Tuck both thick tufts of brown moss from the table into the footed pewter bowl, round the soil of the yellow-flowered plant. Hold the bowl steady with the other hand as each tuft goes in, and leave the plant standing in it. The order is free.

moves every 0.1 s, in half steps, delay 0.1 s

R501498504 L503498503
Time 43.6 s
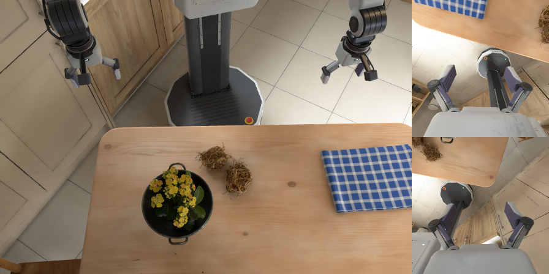C561 R424690397500600500403500476096e404613470 L595716416500600500403500477096e580616479

R501500504 L501502501
R503508503e504510493 L500510503e500514494
R501520501e506522494 L500520503e501526496
R501530501e506534494 L501530504e501538499
R500538503e504540496 L503538503e501544496
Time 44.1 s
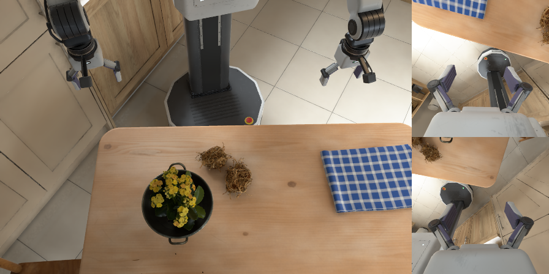C561 R424694397500600500403500476096e404617470 L595720416500600500403500477096e580620479

R501546504e502544493 L503548503e503548492
R501548504e502544493 L501552501e502550490
R501546501e503544492 L500548503e502548493
R501542501e504544493 L500542503e501546496
R501540504e504544496 L501540504e501546496
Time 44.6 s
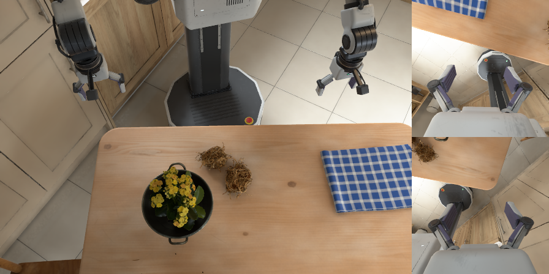C561 R424707397500600500403500476096e403629470 L595733416500600500403500477096e580632478

R501540504e504542496 L503540503e501546496
R501538504e504542496 L501540504e501546496
R501538501e506542494 L501540501e501546496
R501538501e506542494 L501540501e500546497
R501540504e504542496 L501540501e501546496
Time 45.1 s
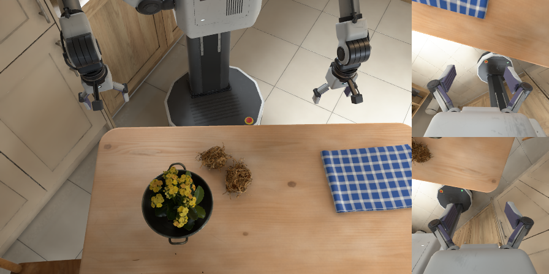C561 R424718397500600500403500476096e404640470 L595744416500600500403500477096e580643478

R501542504e503542494 L501542504e501546496
R501538504e504542496 L501540504e501544496
R501536501e506542494 L500538503e500544497
R501540501e506542494 L501542501e501546496
R503542503e503542494 L501542501e501546496
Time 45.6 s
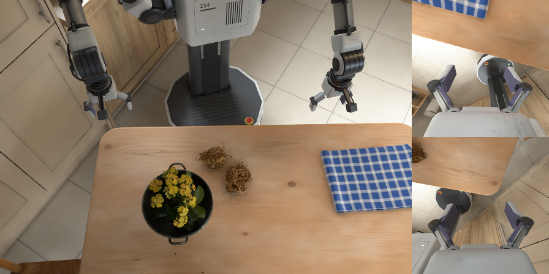C561 R424730397500600500403500476096e404651470 L595756416500600500403500477096e580654478

R501538504e504540496 L501538501e501544496
R500538503e504540496 L500538503e500544497
R500538503e503542494 L501540504e501544496
R501538501e504540496 L503538503e501544496
R503534503e506540497 L501536501e501542499
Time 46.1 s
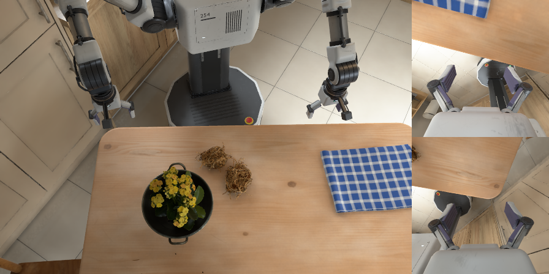C561 R424741397500600500403500476096e403662470 L595766416500600500403500477096e580665478

R503528503e507540499 L501530501e499542501
R500516503e507528499 L500518503e499530501
R500506503
hold
hold
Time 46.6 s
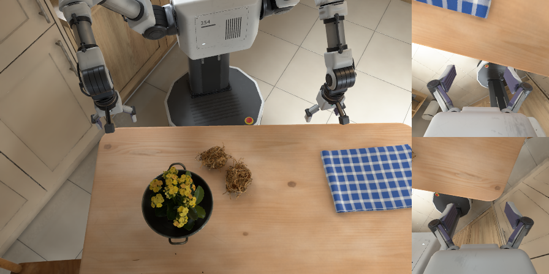C561 R424745397500600500403500476096e404668470 L595771416500600500403500477096e580671479

hold
hold
R527506491494502500486
R554514478489506500500
R576518469484508498500
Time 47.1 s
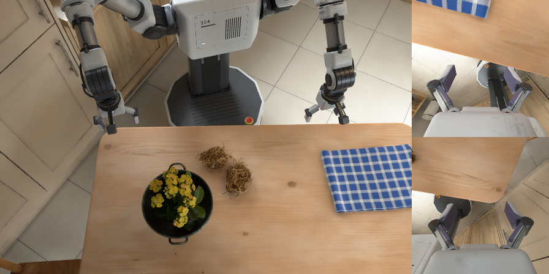C561 R429747395500600497402499478085e409666469 L594771416500600500403500477096e580671479

R584520463483508497500
R587522461482508495500
R588524459480508494500
R587524461479508495500
R587524461479510495500
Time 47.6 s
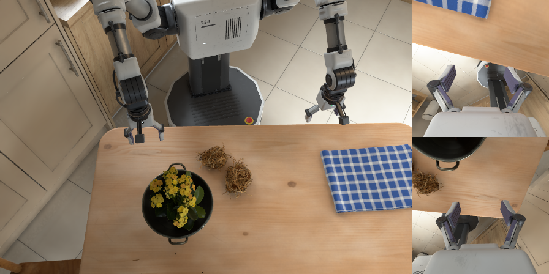C561 R451753384501598481401498486082e433663462 L595771416500600500403500477096e579671479

R583524462479510495500
R574522465480508494500
R557518473483506494500
R541512480487504496500
R521504490492502497500
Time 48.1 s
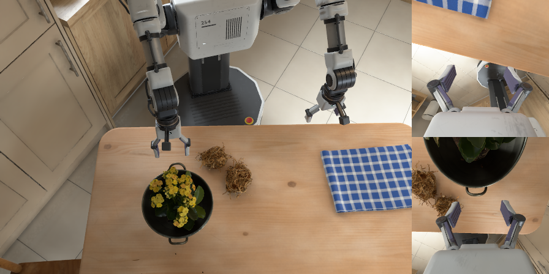C561 R469759375501594467400499494082e452664458 L595771416500600500403500477096e580671479

hold
hold
hold
hold
hold
hold
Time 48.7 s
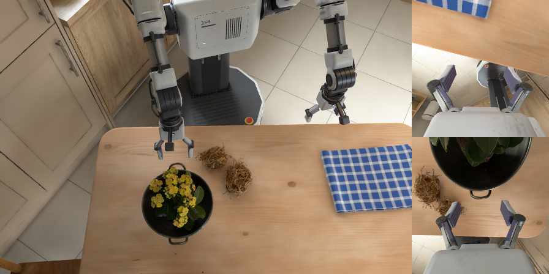C561 R470759375502594466400500494082e453664458 L595771416500600500403500477096e580671479

R500498503
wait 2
R497522494
R496544484501502499500
R496552482 L500500500
R496546484
R499538490499500501500
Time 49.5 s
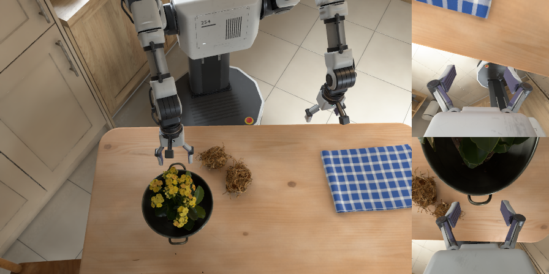C561 R469768371502594467400501495082e453669451 L595771416500600500403500477096e580671479

R500530492
R501516496
R500506500
hold
R499498501500500500468 L500498503
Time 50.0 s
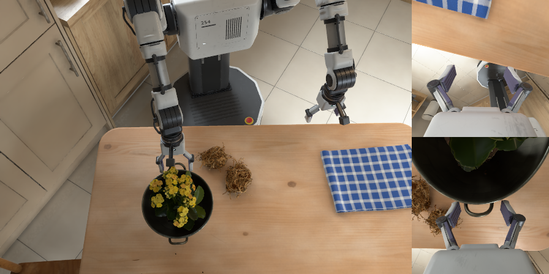C561 R469773370502594466400500495082e453672448 L595771416500600500403500477096e580671479

hold
hold
hold
hold
hold
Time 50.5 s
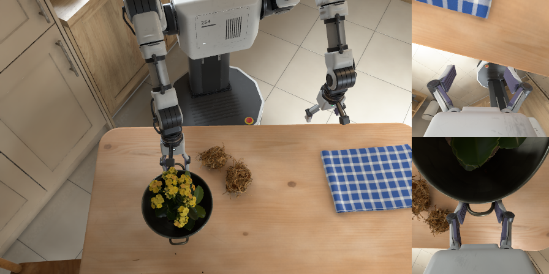C561 R469773370502594466400500495058e453672448 L595771416500600500403500477096e580671479

R493498501499492499500
R486500500497482500500
R479500498499476499500
R477498500500474500500
R479498498500476500500
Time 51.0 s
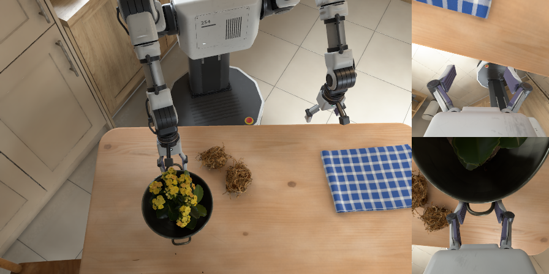C561 R466773369507594466402500481058e446672447 L595771416500600500403500477096e580671479

R479498498500476500500
R479498495500476500500
R479498495500476500500
R480498494500476500500
R482498493500476500500
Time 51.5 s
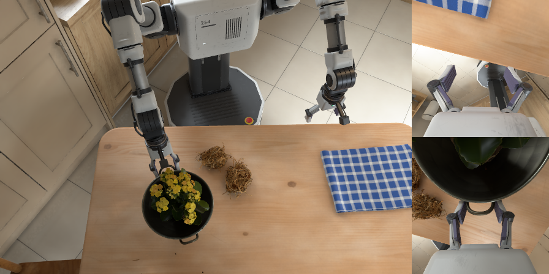C561 R460773367514594469408501460058e436674445 L595771416500600500403500477096e580671479

R486498494499480501500
R490498496499486501500
R494498500499492501500
hold
hold
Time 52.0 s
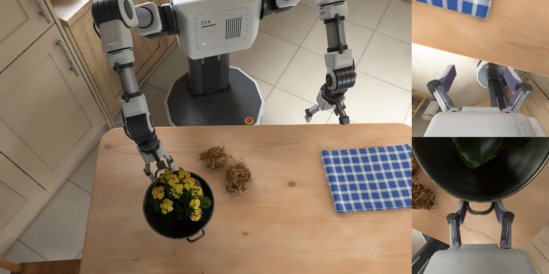C561 R457773366519594471415501447058e432675444 L595771416500600500403500477096e580671479

R500498503500498503524 L486492488497500511460
R499492504 L469486474493498521460
R496468513 L460484464490498530460
R492446527500498500517 L454482458489498535460
R503450555500492500500 L453478457489498538481
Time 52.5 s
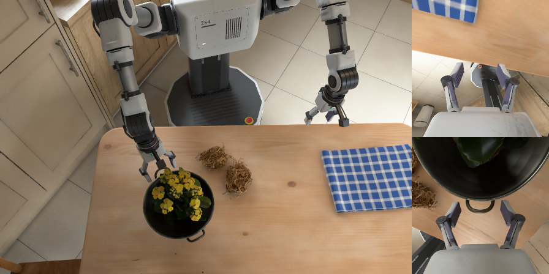C561 R457769367518594471415500447085e430672448 L588769410484599495404484476050e581672477

R516470579499484499500 L451478455488498539500
R534496590497478497500 L451480455487498538500
R552514586499474496500 L451480455488498539500
R572524566500472497500 L453480454488498539500
R588526543500472497500 L454480453488496539500
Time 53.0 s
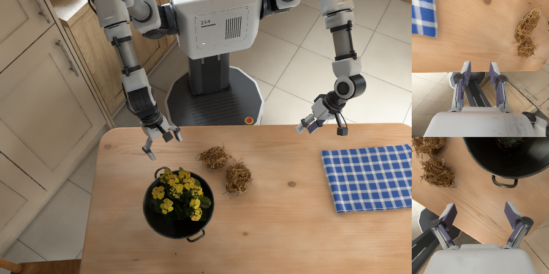C561 R465766387525593473426500433096e434664459 L575763398453587486416452477040e584678472

R600526520499472496500 L453478454488496539500
R602524502497472494500 L451478455488498539500
R601524486497474494500 L451476455487498538500
R598524472499474493500 L453476454487498538500
R594524459499474493500 L453478454488496539500
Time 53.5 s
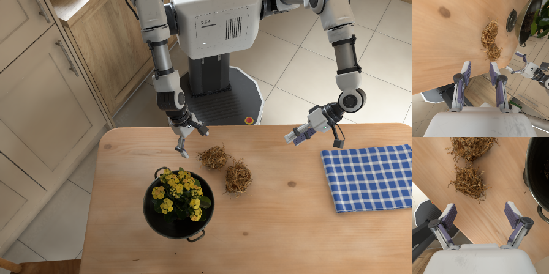C561 R490773388531592478443499418096e463668455 L562758386428566478436425481040e584686465

R589524448496474493500 L451478455488496539500
R577522442496474493500 L454478458487498538500
R568520440497476494500 L455478462488498537500
R550516451497482494500 L465482470491498528500
R536512465497488494500 L476486478493498521500
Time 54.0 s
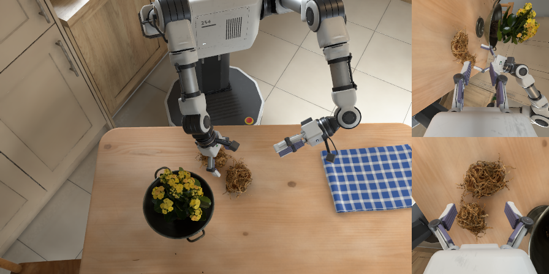C561 R511779374539591485463500407096e475682443 L551754374412538471464408488040e583695458

R519504482 L486490491
R506500494499498499500
hold
hold
hold
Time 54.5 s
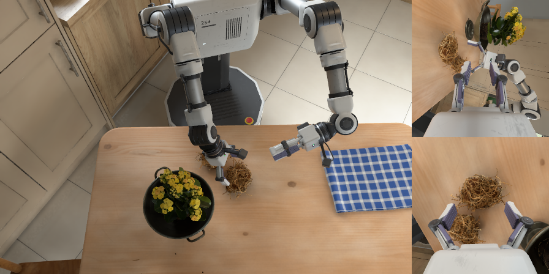C561 R514780371541590485467500406096e475684441 L548752372410531470470405490040e582697456

hold
hold
R500498503
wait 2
R507518499
R516538496500500497500
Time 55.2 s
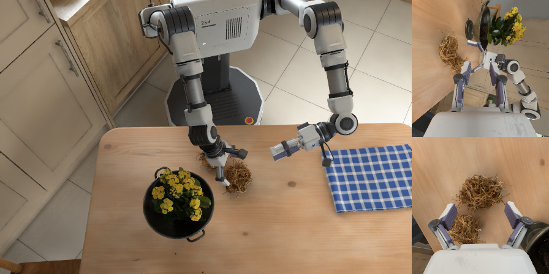C561 R515781370541590485467500406096e476685440 L548752372410531470470405490040e582697456

R520544495
R518538496
R517532497
R514526497
R507516499
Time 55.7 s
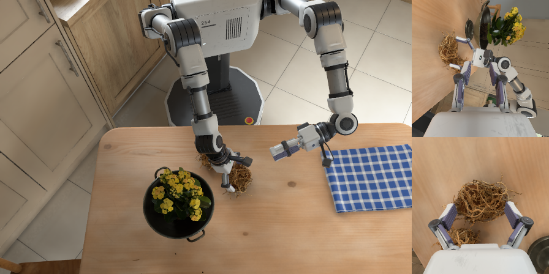C561 R520792369542590486467500406096e480693436 L548752372410531470470405490040e582697456

hold
hold
R499498504500500500490
R500500503500500500490
R499500501500500500490
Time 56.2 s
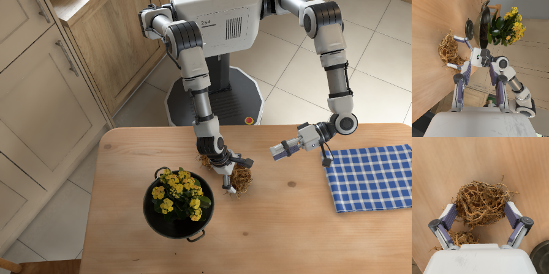C561 R520792369542590486467500406087e480693436 L548752372410531470470405490040e582697456

R499498501500500500490
R499498501500500500490
R500498503500500500490
R500500503500500500490
R500500503500500500490
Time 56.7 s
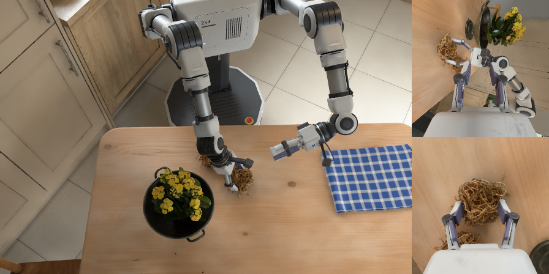C561 R520792369542590486467500406067e480693436 L548752372410531470470405490040e582697456

R499500501500500500490
R499500501500500500490
R500500503500500500490
R500500503500500500490
R501500501500500500490
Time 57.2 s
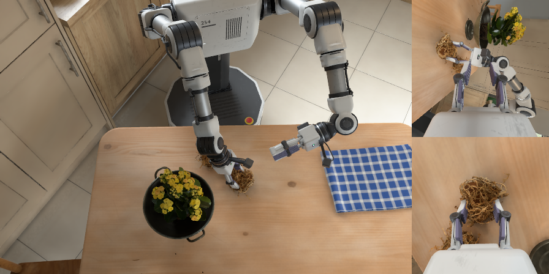C561 R520792369542590486467500406044e480693436 L548752372410531470470405490040e582697456

R500502500500500500490
R499502501500500500490
hold
hold
R501502501
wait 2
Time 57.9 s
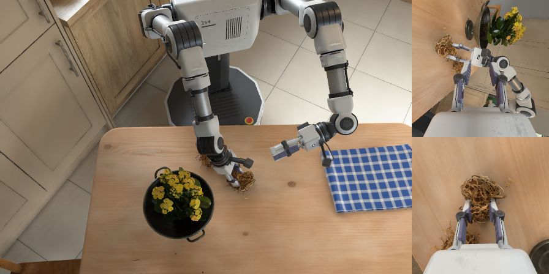C561 R520792369542590486467500406033e480693436 L548752372410531470470405490040e582697456

hold
R497472503 L471506487
R493440504497500500500 L441514471501498501500
R472418508497502497500 L417520460
R449416516 L409520455499496501500
R426432524499504496500 L406526455
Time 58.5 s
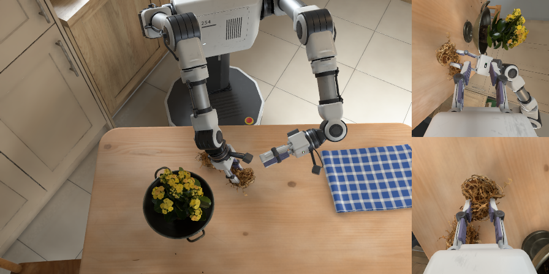C561 R516780370542589484466499406032e475683442 L536755365410531469471405489040e572704451

R412450532497504494500 L407532456
R406464538497504494500 L413538465
R404466542499504496500 L418540470
R404470542499506496500 L435534479
R403472538497506494500 L456524487
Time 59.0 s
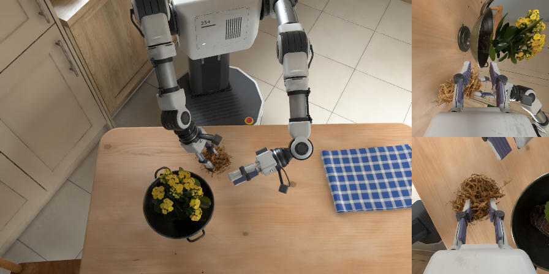C561 R493768378546586480462499407032e450669450 L513765355410531469471405489040e560720445

R401474527497504494500 L479510495
R399478514499504496500 L494502500
R397482502499506496500 L500500503500498500500
R398484490499506496500
R399486473497506497500
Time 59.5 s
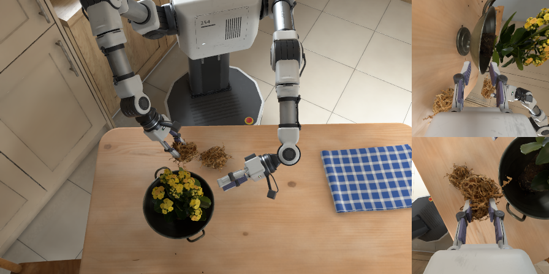C561 R466762382551582476458499409032e413672457 L508768353410531468471405489040e559723445

R402490459497506497500
R413494445497506497500
R425496434497506497500
R455496421499506499500
R487498415499504499500
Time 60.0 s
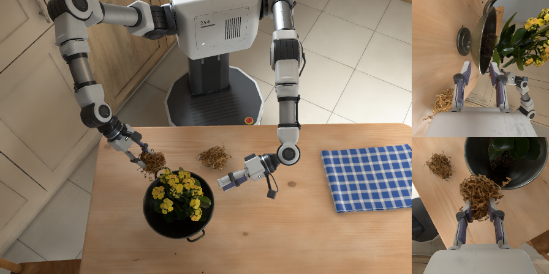C561 R443760368554579471454500411032e400683452 L508768353411531468471405489040e559722445

R511498428
R518498449
R512498475
hold
hold
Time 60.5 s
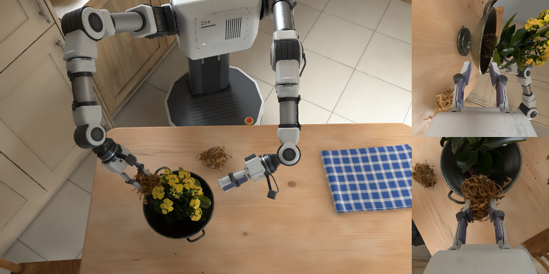C561 R444761354554579471453500412032e409685443 L508768353410531468471405489040e559722445

hold
hold
hold
R503496503 L504496504
L506496506
R503496503
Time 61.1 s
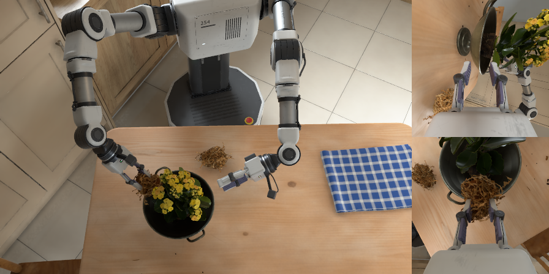C561 R445760354554579471453500412032e409685443 L509767353410531468471405489040e559722445

hold
hold
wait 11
L482508495
L462518489
L458522488
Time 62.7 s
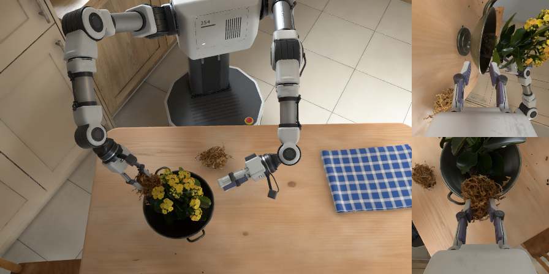C561 R445760354554579470453500412032e409685443 L506769352410531468471405489040e557727444

L466516491
L472510494
L475508497
L484504498
hold
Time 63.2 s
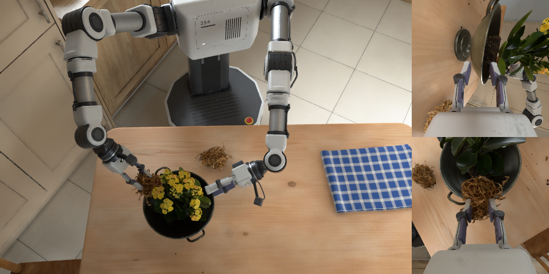C561 R445760354554579470453500412032e409685443 L497773349410531468471405489040e554737443

hold
L503498506499498501468
hold
L501496507500500500500
hold
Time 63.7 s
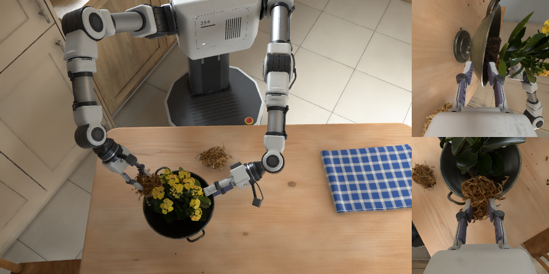C561 R445760354554579470453500412032e409685443 L497773348411530467472405489012e554737443

hold
hold
hold
hold
hold
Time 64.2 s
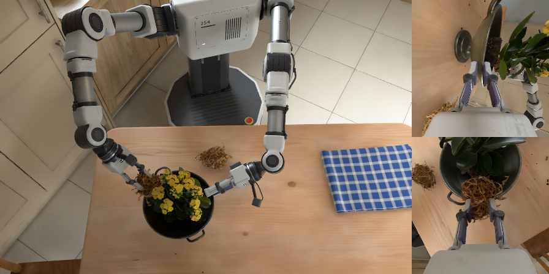C561 R445760354554579471453500412032e409685443 L497773348411532467471405489012e554736443

hold
L501492510
hold
hold
hold
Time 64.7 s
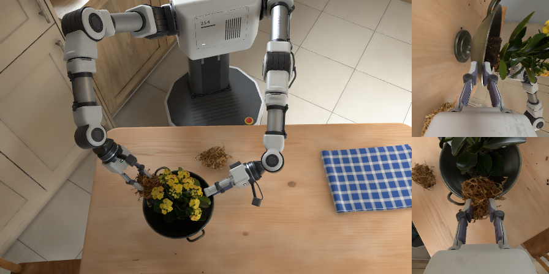C561 R445760354554579471453500412032e409685443 L497773349411532467470405489012e554735443

hold
hold
hold
hold
hold
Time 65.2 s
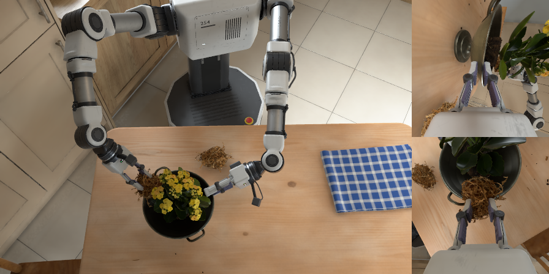C561 R445760354554579471453500412032e409685443 L497773349411532467470405489012e554735443

hold
hold
hold
hold
hold
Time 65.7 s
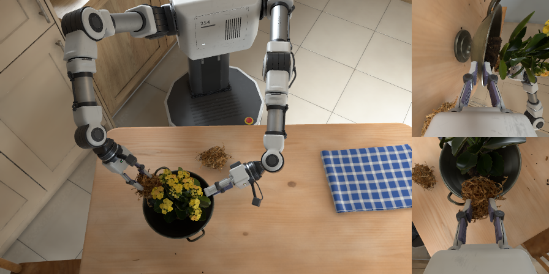C561 R445760354554579471453500412032e409685443 L497773349411532467470405489012e554735443

hold
hold
hold
hold
hold
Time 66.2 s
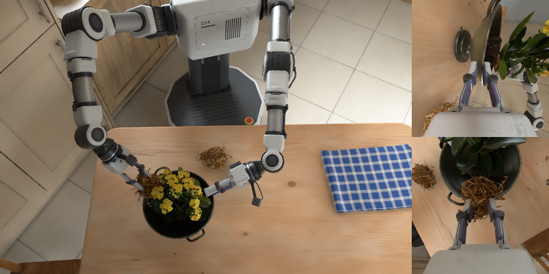C561 R445760354554579471453500412032e409685443 L497773349411532467470405489012e554735443

hold
hold
hold
hold
hold
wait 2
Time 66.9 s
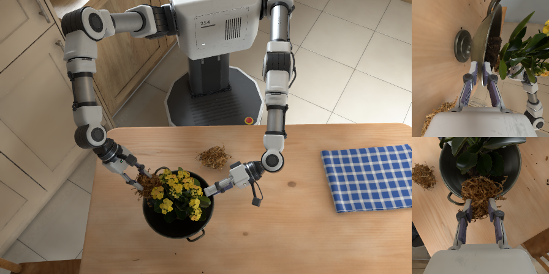C561 R445760354554579471453500412032e409685443 L497773349411532467470405489012e554735443

hold
hold
hold
hold
hold
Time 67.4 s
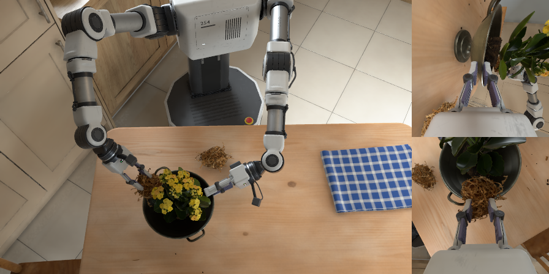C561 R445760354554579471453500412032e409685443 L497773349411532467470405489012e554735443

hold
hold
hold
hold
hold
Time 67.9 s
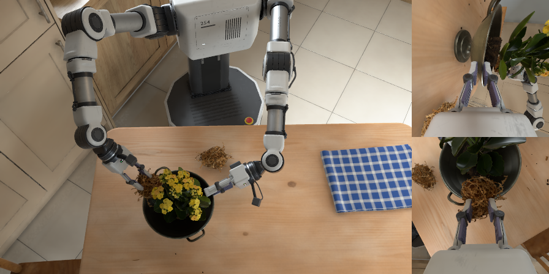C561 R445760354554579471453500412032e409685443 L497773349411532467470405489012e554735443

hold
hold
hold
hold
hold
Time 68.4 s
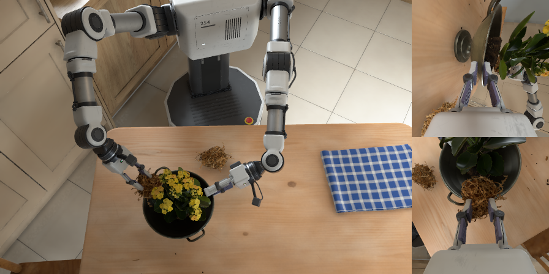C561 R445760354554579471453500412032e409685443 L497773349411532467470405489012e554735443

hold
hold
hold
hold
hold
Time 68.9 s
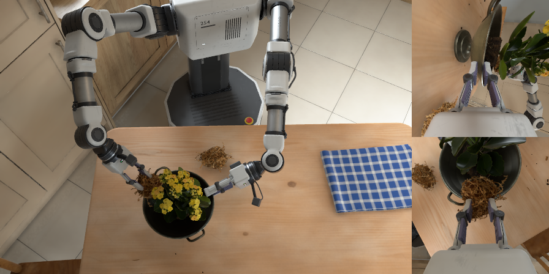C561 R445760354554579471453500412032e409685443 L497773349411532467470405489012e554735443

R518502496500502500500
R533510488
R538516485500502500500
R536520485500502500500
R528522489
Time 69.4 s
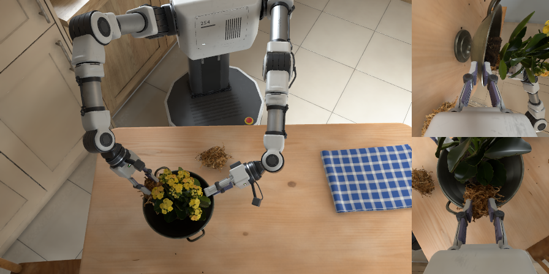C561 R452764351554579470451500413031e417686439 L497773349411532467470405489012e554735443

R520522492 L501494507
R514522495
R516522496
R514522497
R511520497500502500531
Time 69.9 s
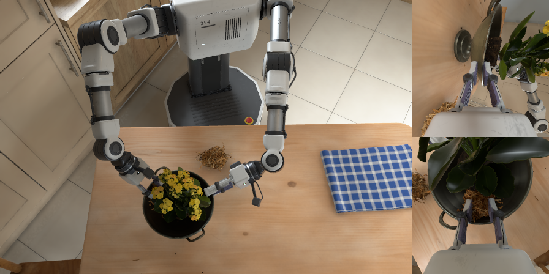C561 R456771348554579470451500413032e421689434 L497773349411532467470405489012e554735443

R507512499
hold
hold
R500494506499500501507
R490476510
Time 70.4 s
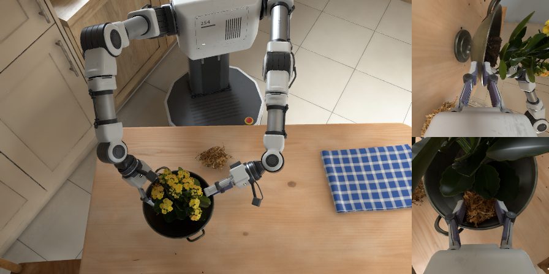C561 R457772348553579470451500413069e422690434 L497773349411532467470405489012e554735443

R479454515
R473440518
R474436519
R480442517
R484450512
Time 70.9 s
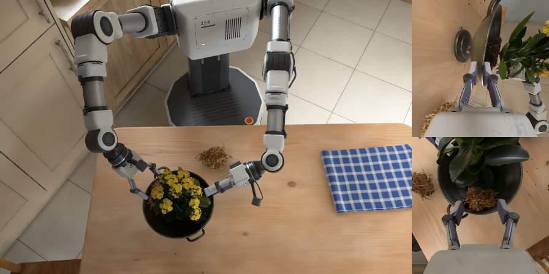C561 R451759351553579469450499413070e415684441 L497773349411532467470405489012e554735443

R493470507
hold
R503496503
R501496504500500500460
R501496504500500500460
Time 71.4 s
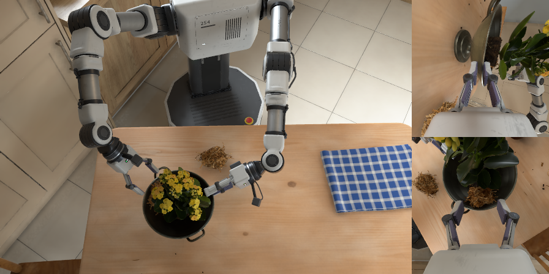C561 R450755352553579470450500413064e415683443 L497773349411532467471405489012e554735443

R501496504500500500460
R501496504500500500460
R500496503499500499476
hold
R504498501
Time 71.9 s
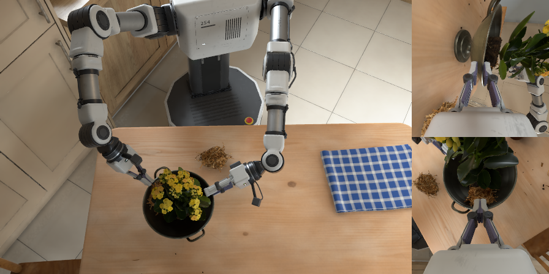C561 R449755352554579469450500413000e414683443 L497773349411532467470405489012e554735443

R521502493
R537508484
R536520485
R523530492
R510534499500500500500
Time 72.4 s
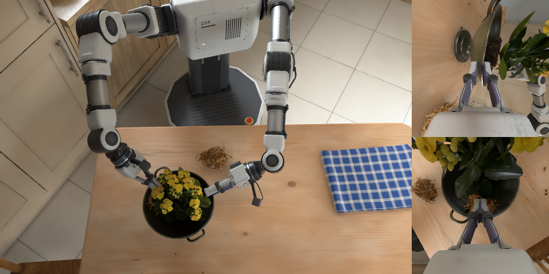C561 R456760348553579470451500413000e421685438 L497773349411532467471405489012e554735443

R504534501
R504540501
R506544500
R506542500
R506530503
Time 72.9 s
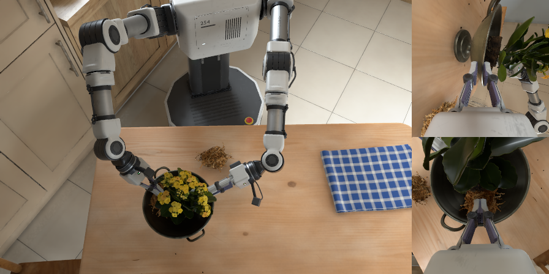C561 R457770348554579470451500413000e422689434 L497773349411532468471405488012e554735443

R503516506
hold
hold
R501498501
R500496503
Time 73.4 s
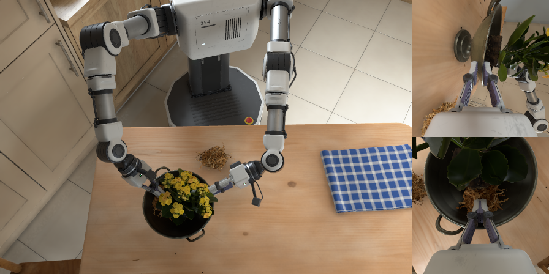C561 R457772348554579470451500413000e422690434 L497773349411532467470405489012e554735443

R490482507
R477466514500498500500
R466450522
R460442528
R455446546500504503500
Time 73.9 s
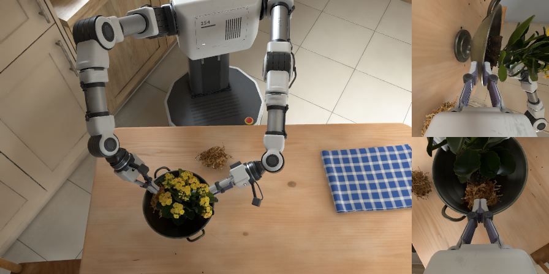C561 R450763351554579470451500413000e414686440 L497773349411532467471405489012e554735443

R456460564503506503500
R467484581506508503500
R483508589508508500500
R507524591511506497500
R530528585510506496540
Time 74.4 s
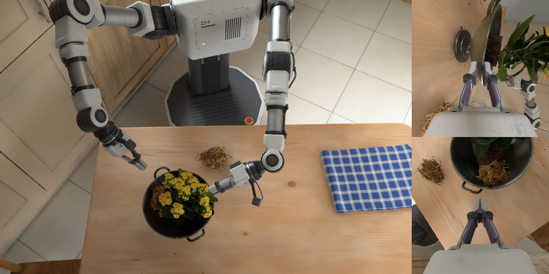C561 R444762371552580470446504416000e397681456 L497773349411532467470405489012e554735443

R555528575508508500540
R572526561508512503540
R584526547507518507540
R587526538504522513540
R587528530504522518540
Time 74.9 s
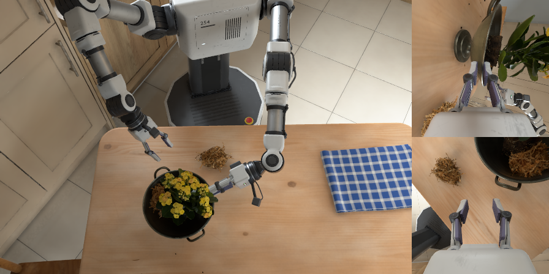C561 R462769385544584468434506425063e413671457 L497773349411532467471405489012e554735443

R587526521507522521533
R590526519510520519500
R592524517508518511500
R589524517507514504500
R583522517504512501500
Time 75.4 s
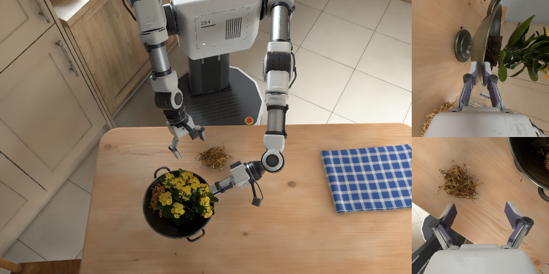C561 R485777390525591468421500439096e461666457 L497773349411532467471405489012e554735443

R568518515500510500500
R554512512499506499500
R530506508
R511500503499500496500
R503498503
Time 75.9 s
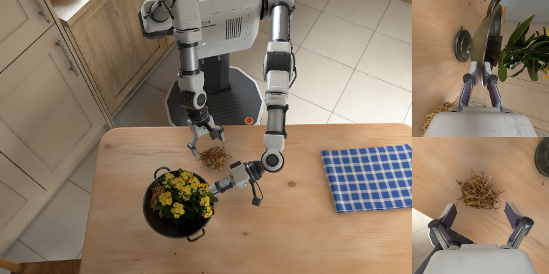C561 R496780392523592467418500443096e478669461 L497773349411532467471405489012e554735443

hold
hold
R509518497
R514538492
R516544488
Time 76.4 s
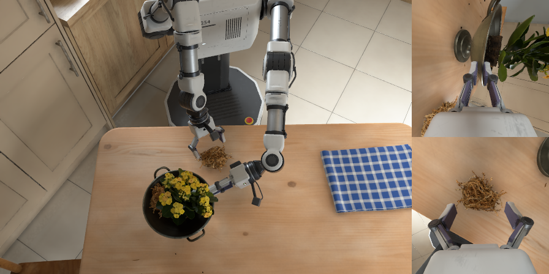C561 R498784391524591467418500443096e480672458 L497773349411532467471405489012e554735443

R512538489
R510532490499500501500
R507526493
R506516497
hold
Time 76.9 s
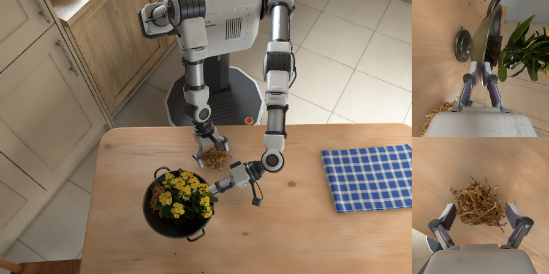C561 R500793388523591467418500443096e483678452 L497773349411532467471405488012e554735443

R501498504500500500500
R500498506500500500460
R500498503500500500460
R500498503500500500460
R501498504500500500460
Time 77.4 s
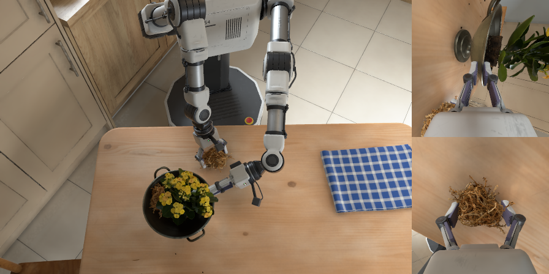C561 R500792387523592467418500443059e483678452 L497773349411532467471405489012e554735443

R501498504500500500490
R501500504500500500490
R500500503500500500490
R500500503500500500490
R500498503497500500495
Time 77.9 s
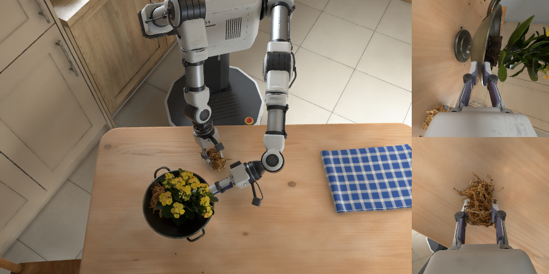C561 R500792387523592467418500443037e483678451 L497773349411532467471405489012e554735443

hold
R501498504500500500500
R501500504
hold
hold
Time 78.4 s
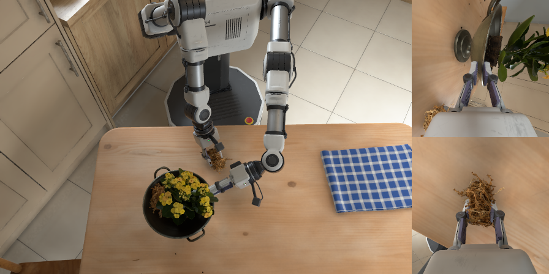C561 R500792388523592467418500443032e483678452 L497773349411532467471405489012e554735443

hold
hold
hold
R499500504
hold
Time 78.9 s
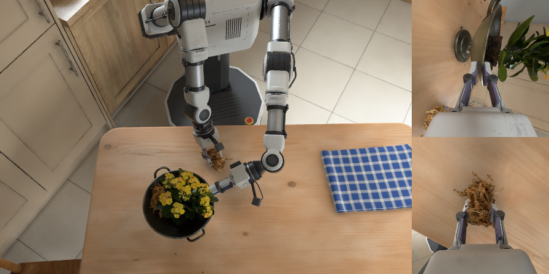C561 R500792388523591467418500443032e483678452 L497773349411532467471405489012e554735443

hold
hold
R499468504500502500500
R497436503497504500500
R489418500496512499500
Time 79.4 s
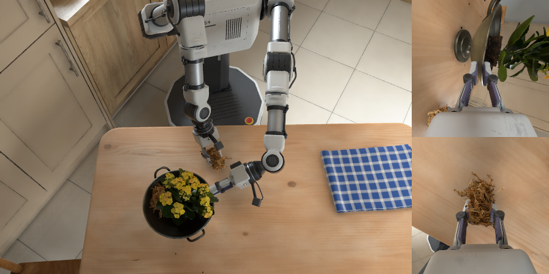C561 R500786387523591466417500444032e482674456 L497773349411532468471405489012e554735443

R479416493496520499500
R469432485494528500500
R465450481493532498500
R465460481493534498500
R464464482492536500500
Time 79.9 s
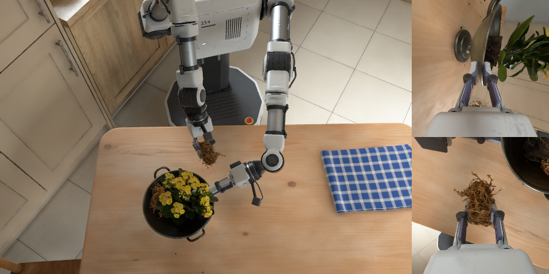C561 R492770383515589457406499466032e475666464 L497773349411532467471405489012e554735443

R462464481492536500500
R464464482492536500500
R465468478492536500500
R468476473492536500500
R471486470492534500500
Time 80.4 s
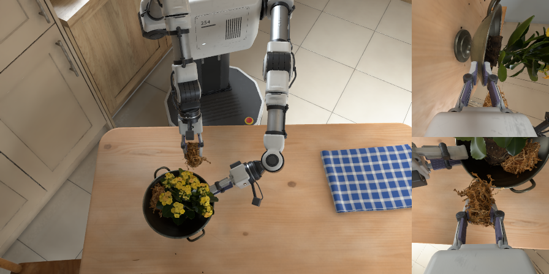C561 R482762377501586448400499498032e470664465 L497773349411532467471405489012e554735443

R474490470492532500500
R479492476492526500500
R486494483494518500500
R494498491
R500498500499504501500
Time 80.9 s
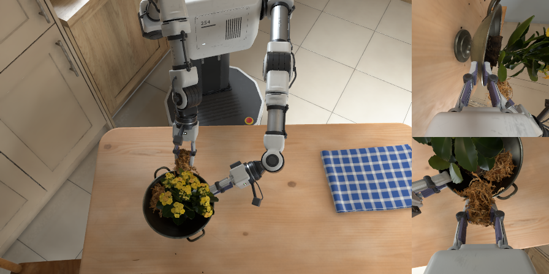C561 R477760370491583445401500517032e469665461 L497773349411532467471405489012e554735443

hold
R501498504499500501500
hold
hold
R500504483
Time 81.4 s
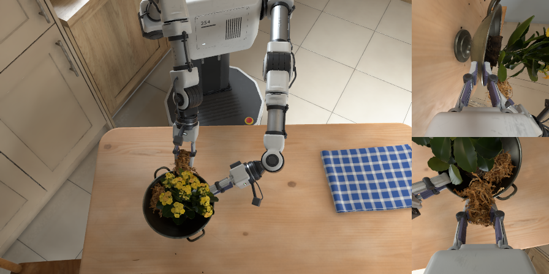C561 R477760370490583445402500517032e470665462 L497773349411532467471405489012e554735443

R498512466
R496520459497502500500
R498522463
R498522472497502500500
R498522480
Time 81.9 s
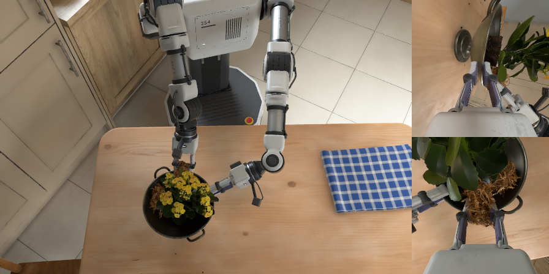C561 R476766361490582444402500519032e467671452 L497773349411531468471405489012e554735443

R499522484
R499522487
R497524489
R497522489499500501530
R500512494
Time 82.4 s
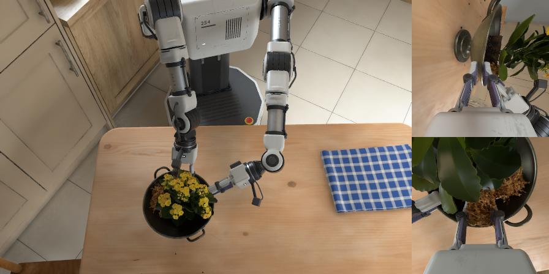C561 R475773356489582444402500519035e467676446 L497773349411532467471405488012e554735443

hold
R501498504
R500496506500500500507
R501482513
R504466521
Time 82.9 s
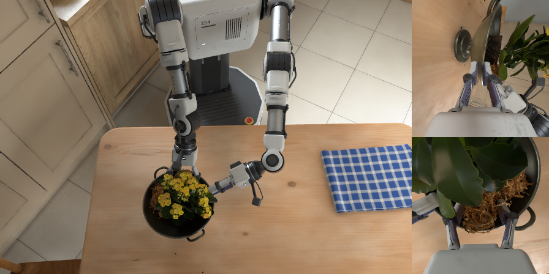C561 R475772357489582444402500519069e467675446 L497773349411532468471405488012e554735443

R505454528
R507454530
R505452528
R507450527
R504454524
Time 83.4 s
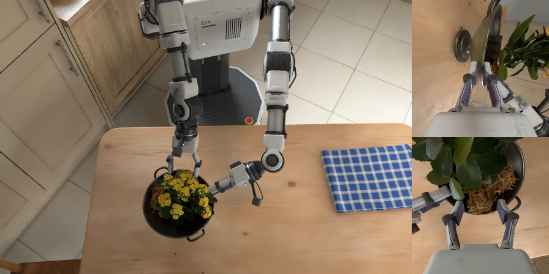C561 R476760363489582444402500519069e468668457 L497773349411532467471405489012e554735443

R502464520
R503480511
hold
hold
R500498503500500500460
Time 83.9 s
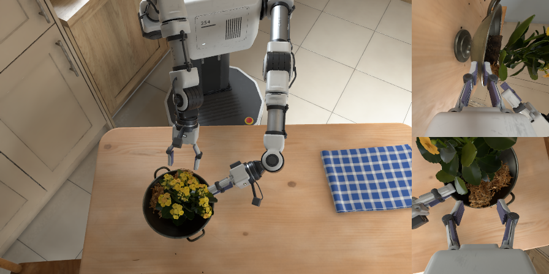C561 R477756366489582444402500519069e468666461 L497773349411532467471405488012e554735443

R500496503500500500460
R500496503500500500460
R501496501500500500460
R503498503500500500474
hold
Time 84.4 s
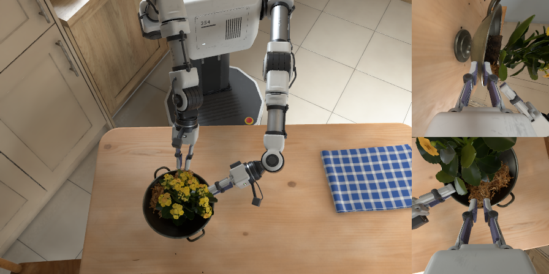C561 R477755365489582444402500519000e468666460 L497773349411532467471405489012e554735443

R500498500
R495502480
R492508460
R494520462
R498528474
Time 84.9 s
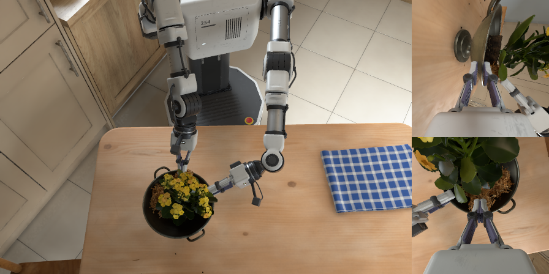C561 R475758359489583445402500519000e466669454 L497773349411532468471405488012e554735443

R499532490
R500536497497500500500
R500538500
R501538499
R500538500
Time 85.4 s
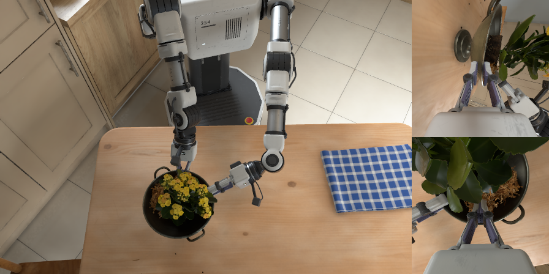C561 R475768356489582444402500519000e466674448 L497773349411532467471405489012e554735443

R500534500
R500520500
hold
hold
R503484514
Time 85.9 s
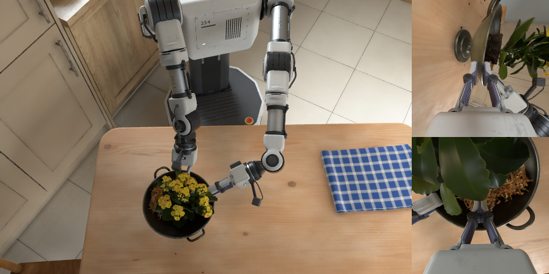C561 R475773356489582444402500519000e467676446 L497773349411532467471405489012e554735443

R505466528
R506450541
R506444550
R500442558503492500500
R493446562507484502500
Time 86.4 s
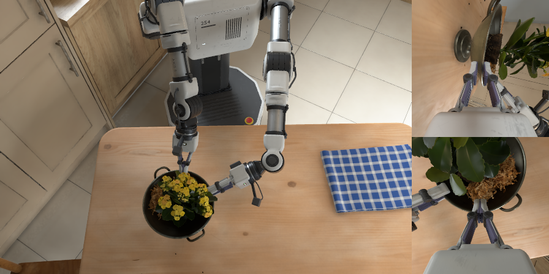C561 R476761366490582444401500517000e468667458 L497773349411532467471405489012e554735443

R479466553510476502500
R470490540513470502500
R464504529513468502500
R463506522513468502540
R463506513514468503540
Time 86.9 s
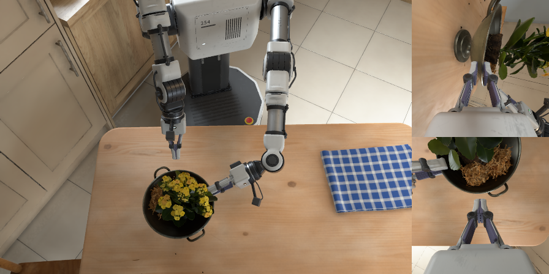C561 R468758376503587451400498490000e451661463 L497773349411531468471405489012e554735443

R465504504513468504540
R466504491511468503540
R465504481511468503540
R466504477511470503533
R469504477511472503500
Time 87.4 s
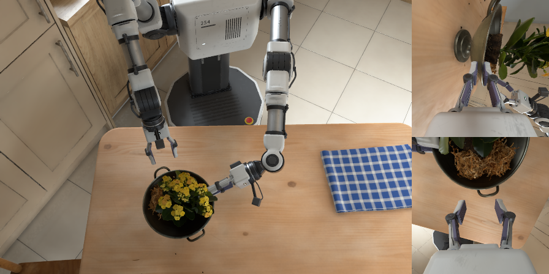C561 R458760373514592464408499461081e433666457 L497773349411532468471405488012e554735443

R476502481508478503500
R485500487504484501500
R493498496501492501500
hold
hold
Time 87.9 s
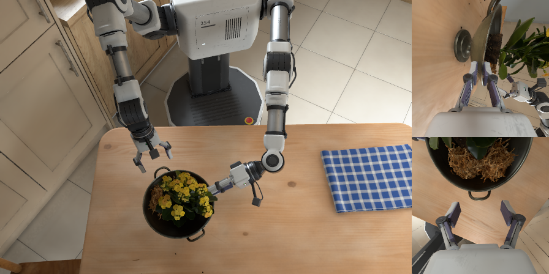C561 R454761369517594471413500450082e428669453 L497773349411532468471405489012e554735443

hold
hold
R501496501
hold
hold
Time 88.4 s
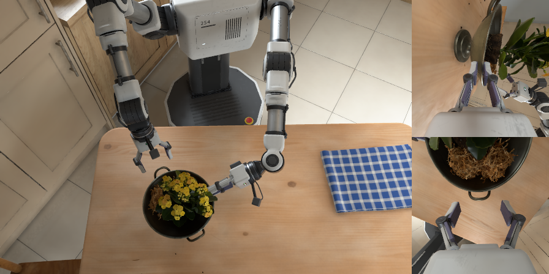C561 R455760369517594470413500450083e429669452 L497773349411532468471405488012e554735443

hold
R506518497500498500500 L503494506496500501516
R510538490 L508492506496502501500
R510544487 L532486513497502503500
R509538489 L560480525499500501540
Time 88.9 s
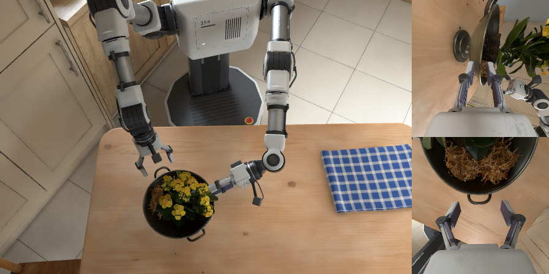C561 R456767367517594471414500449083e431672448 L500772349410531468471405490028e555733443

R507532490 L583466537499500501540
R507526493499498501468 L593460541500502500540
R506516497 L593458538500502500518
L586460534
L570466530
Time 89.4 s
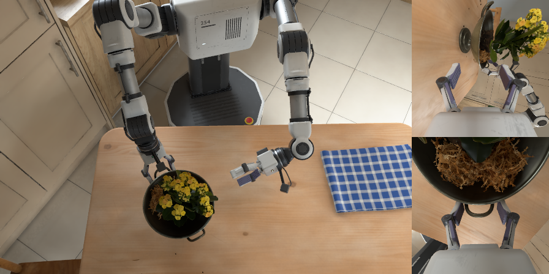C561 R457773365517594471414500449058e433675444 L522762358410529467472404491080e566712448

L549476522
L525486515
hold
hold
hold
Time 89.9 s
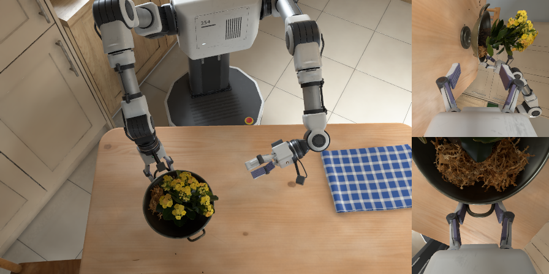C561 R457773365517594471414500449059e433675444 L529759360410530468472405491080e569708449

hold
hold
L500500500
L501502499
hold
hold
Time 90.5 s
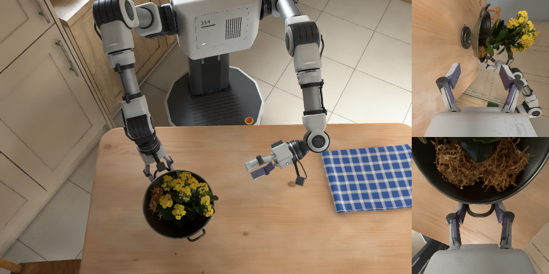C561 R457773365517594471414500449059e433675444 L529759360410530468471405491080e570709449

hold
R507496507499510499500
R514496512499520499500
R520496514500526500500
R522496515500526500500
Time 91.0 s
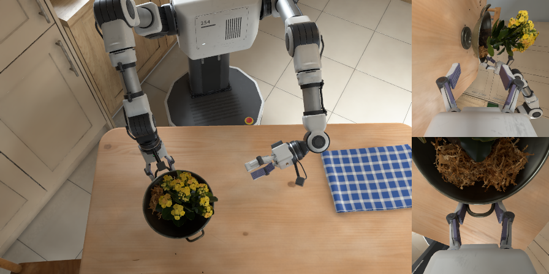C561 R459773366515594469410500457058e436674445 L529759360410530468471405491080e570709449

R521496513500524500500
R520496512500524500500
R521496510500526500500
R522496509500526500500
R522496509500526500500
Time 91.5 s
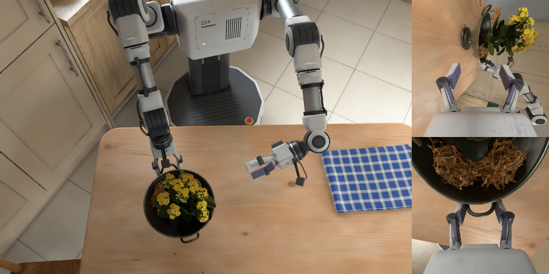C561 R465773369507594467402500478058e446672447 L529759360410530468472405491080e570709449

R522496509499524499500
R518496507499522501500
R514496506500516500500
R508498503500510500500
hold
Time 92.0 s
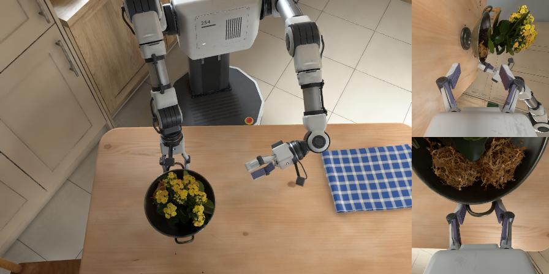C561 R470773370502594466400500496058e454671448 L529759360410530468472405491080e570709449

hold
hold
hold
R499496501500502500524
R499492504
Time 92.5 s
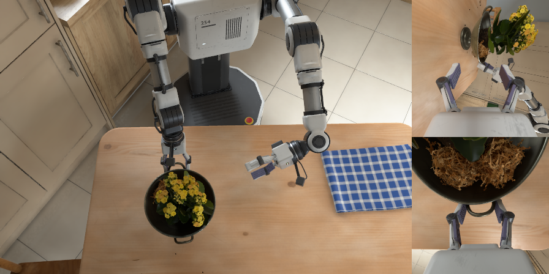C561 R470773370501594466400500497058e454671448 L529759360410530468472405491080e570709449

R498470513
R498448524
R494434542499500501500
R488432559
R480444569
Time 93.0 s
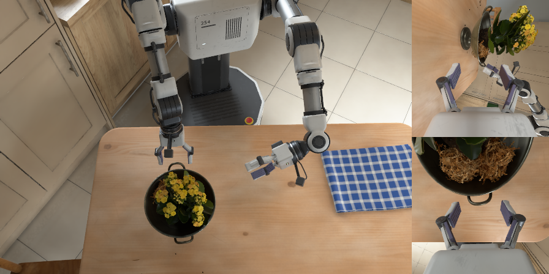C561 R468762376501594465400500497082e452663460 L529759360410530468472405491080e570709449

R478460569
R481474558
R487482541
R493490521
R497496508
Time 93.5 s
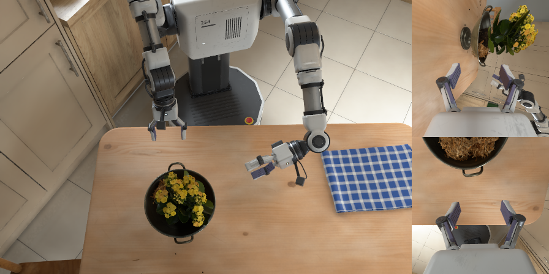C561 R464754391501594465400500497082e446657472 L529759360410530468472405491080e570709449

R500498503
hold
hold
hold
hold
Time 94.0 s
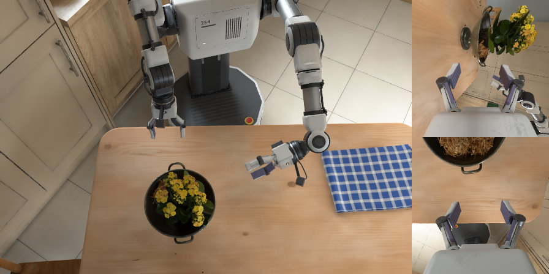C561 R464754391501594465400500498082e446657472 L529759360410530468472405491080e570709449

hold
hold
hold
hold
hold
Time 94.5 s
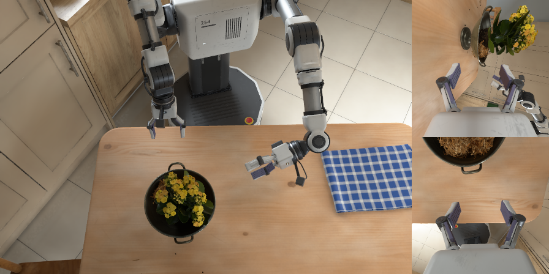C561 R464754391501594465400500498082e446657472 L529759360410530468472405491080e570709449

done
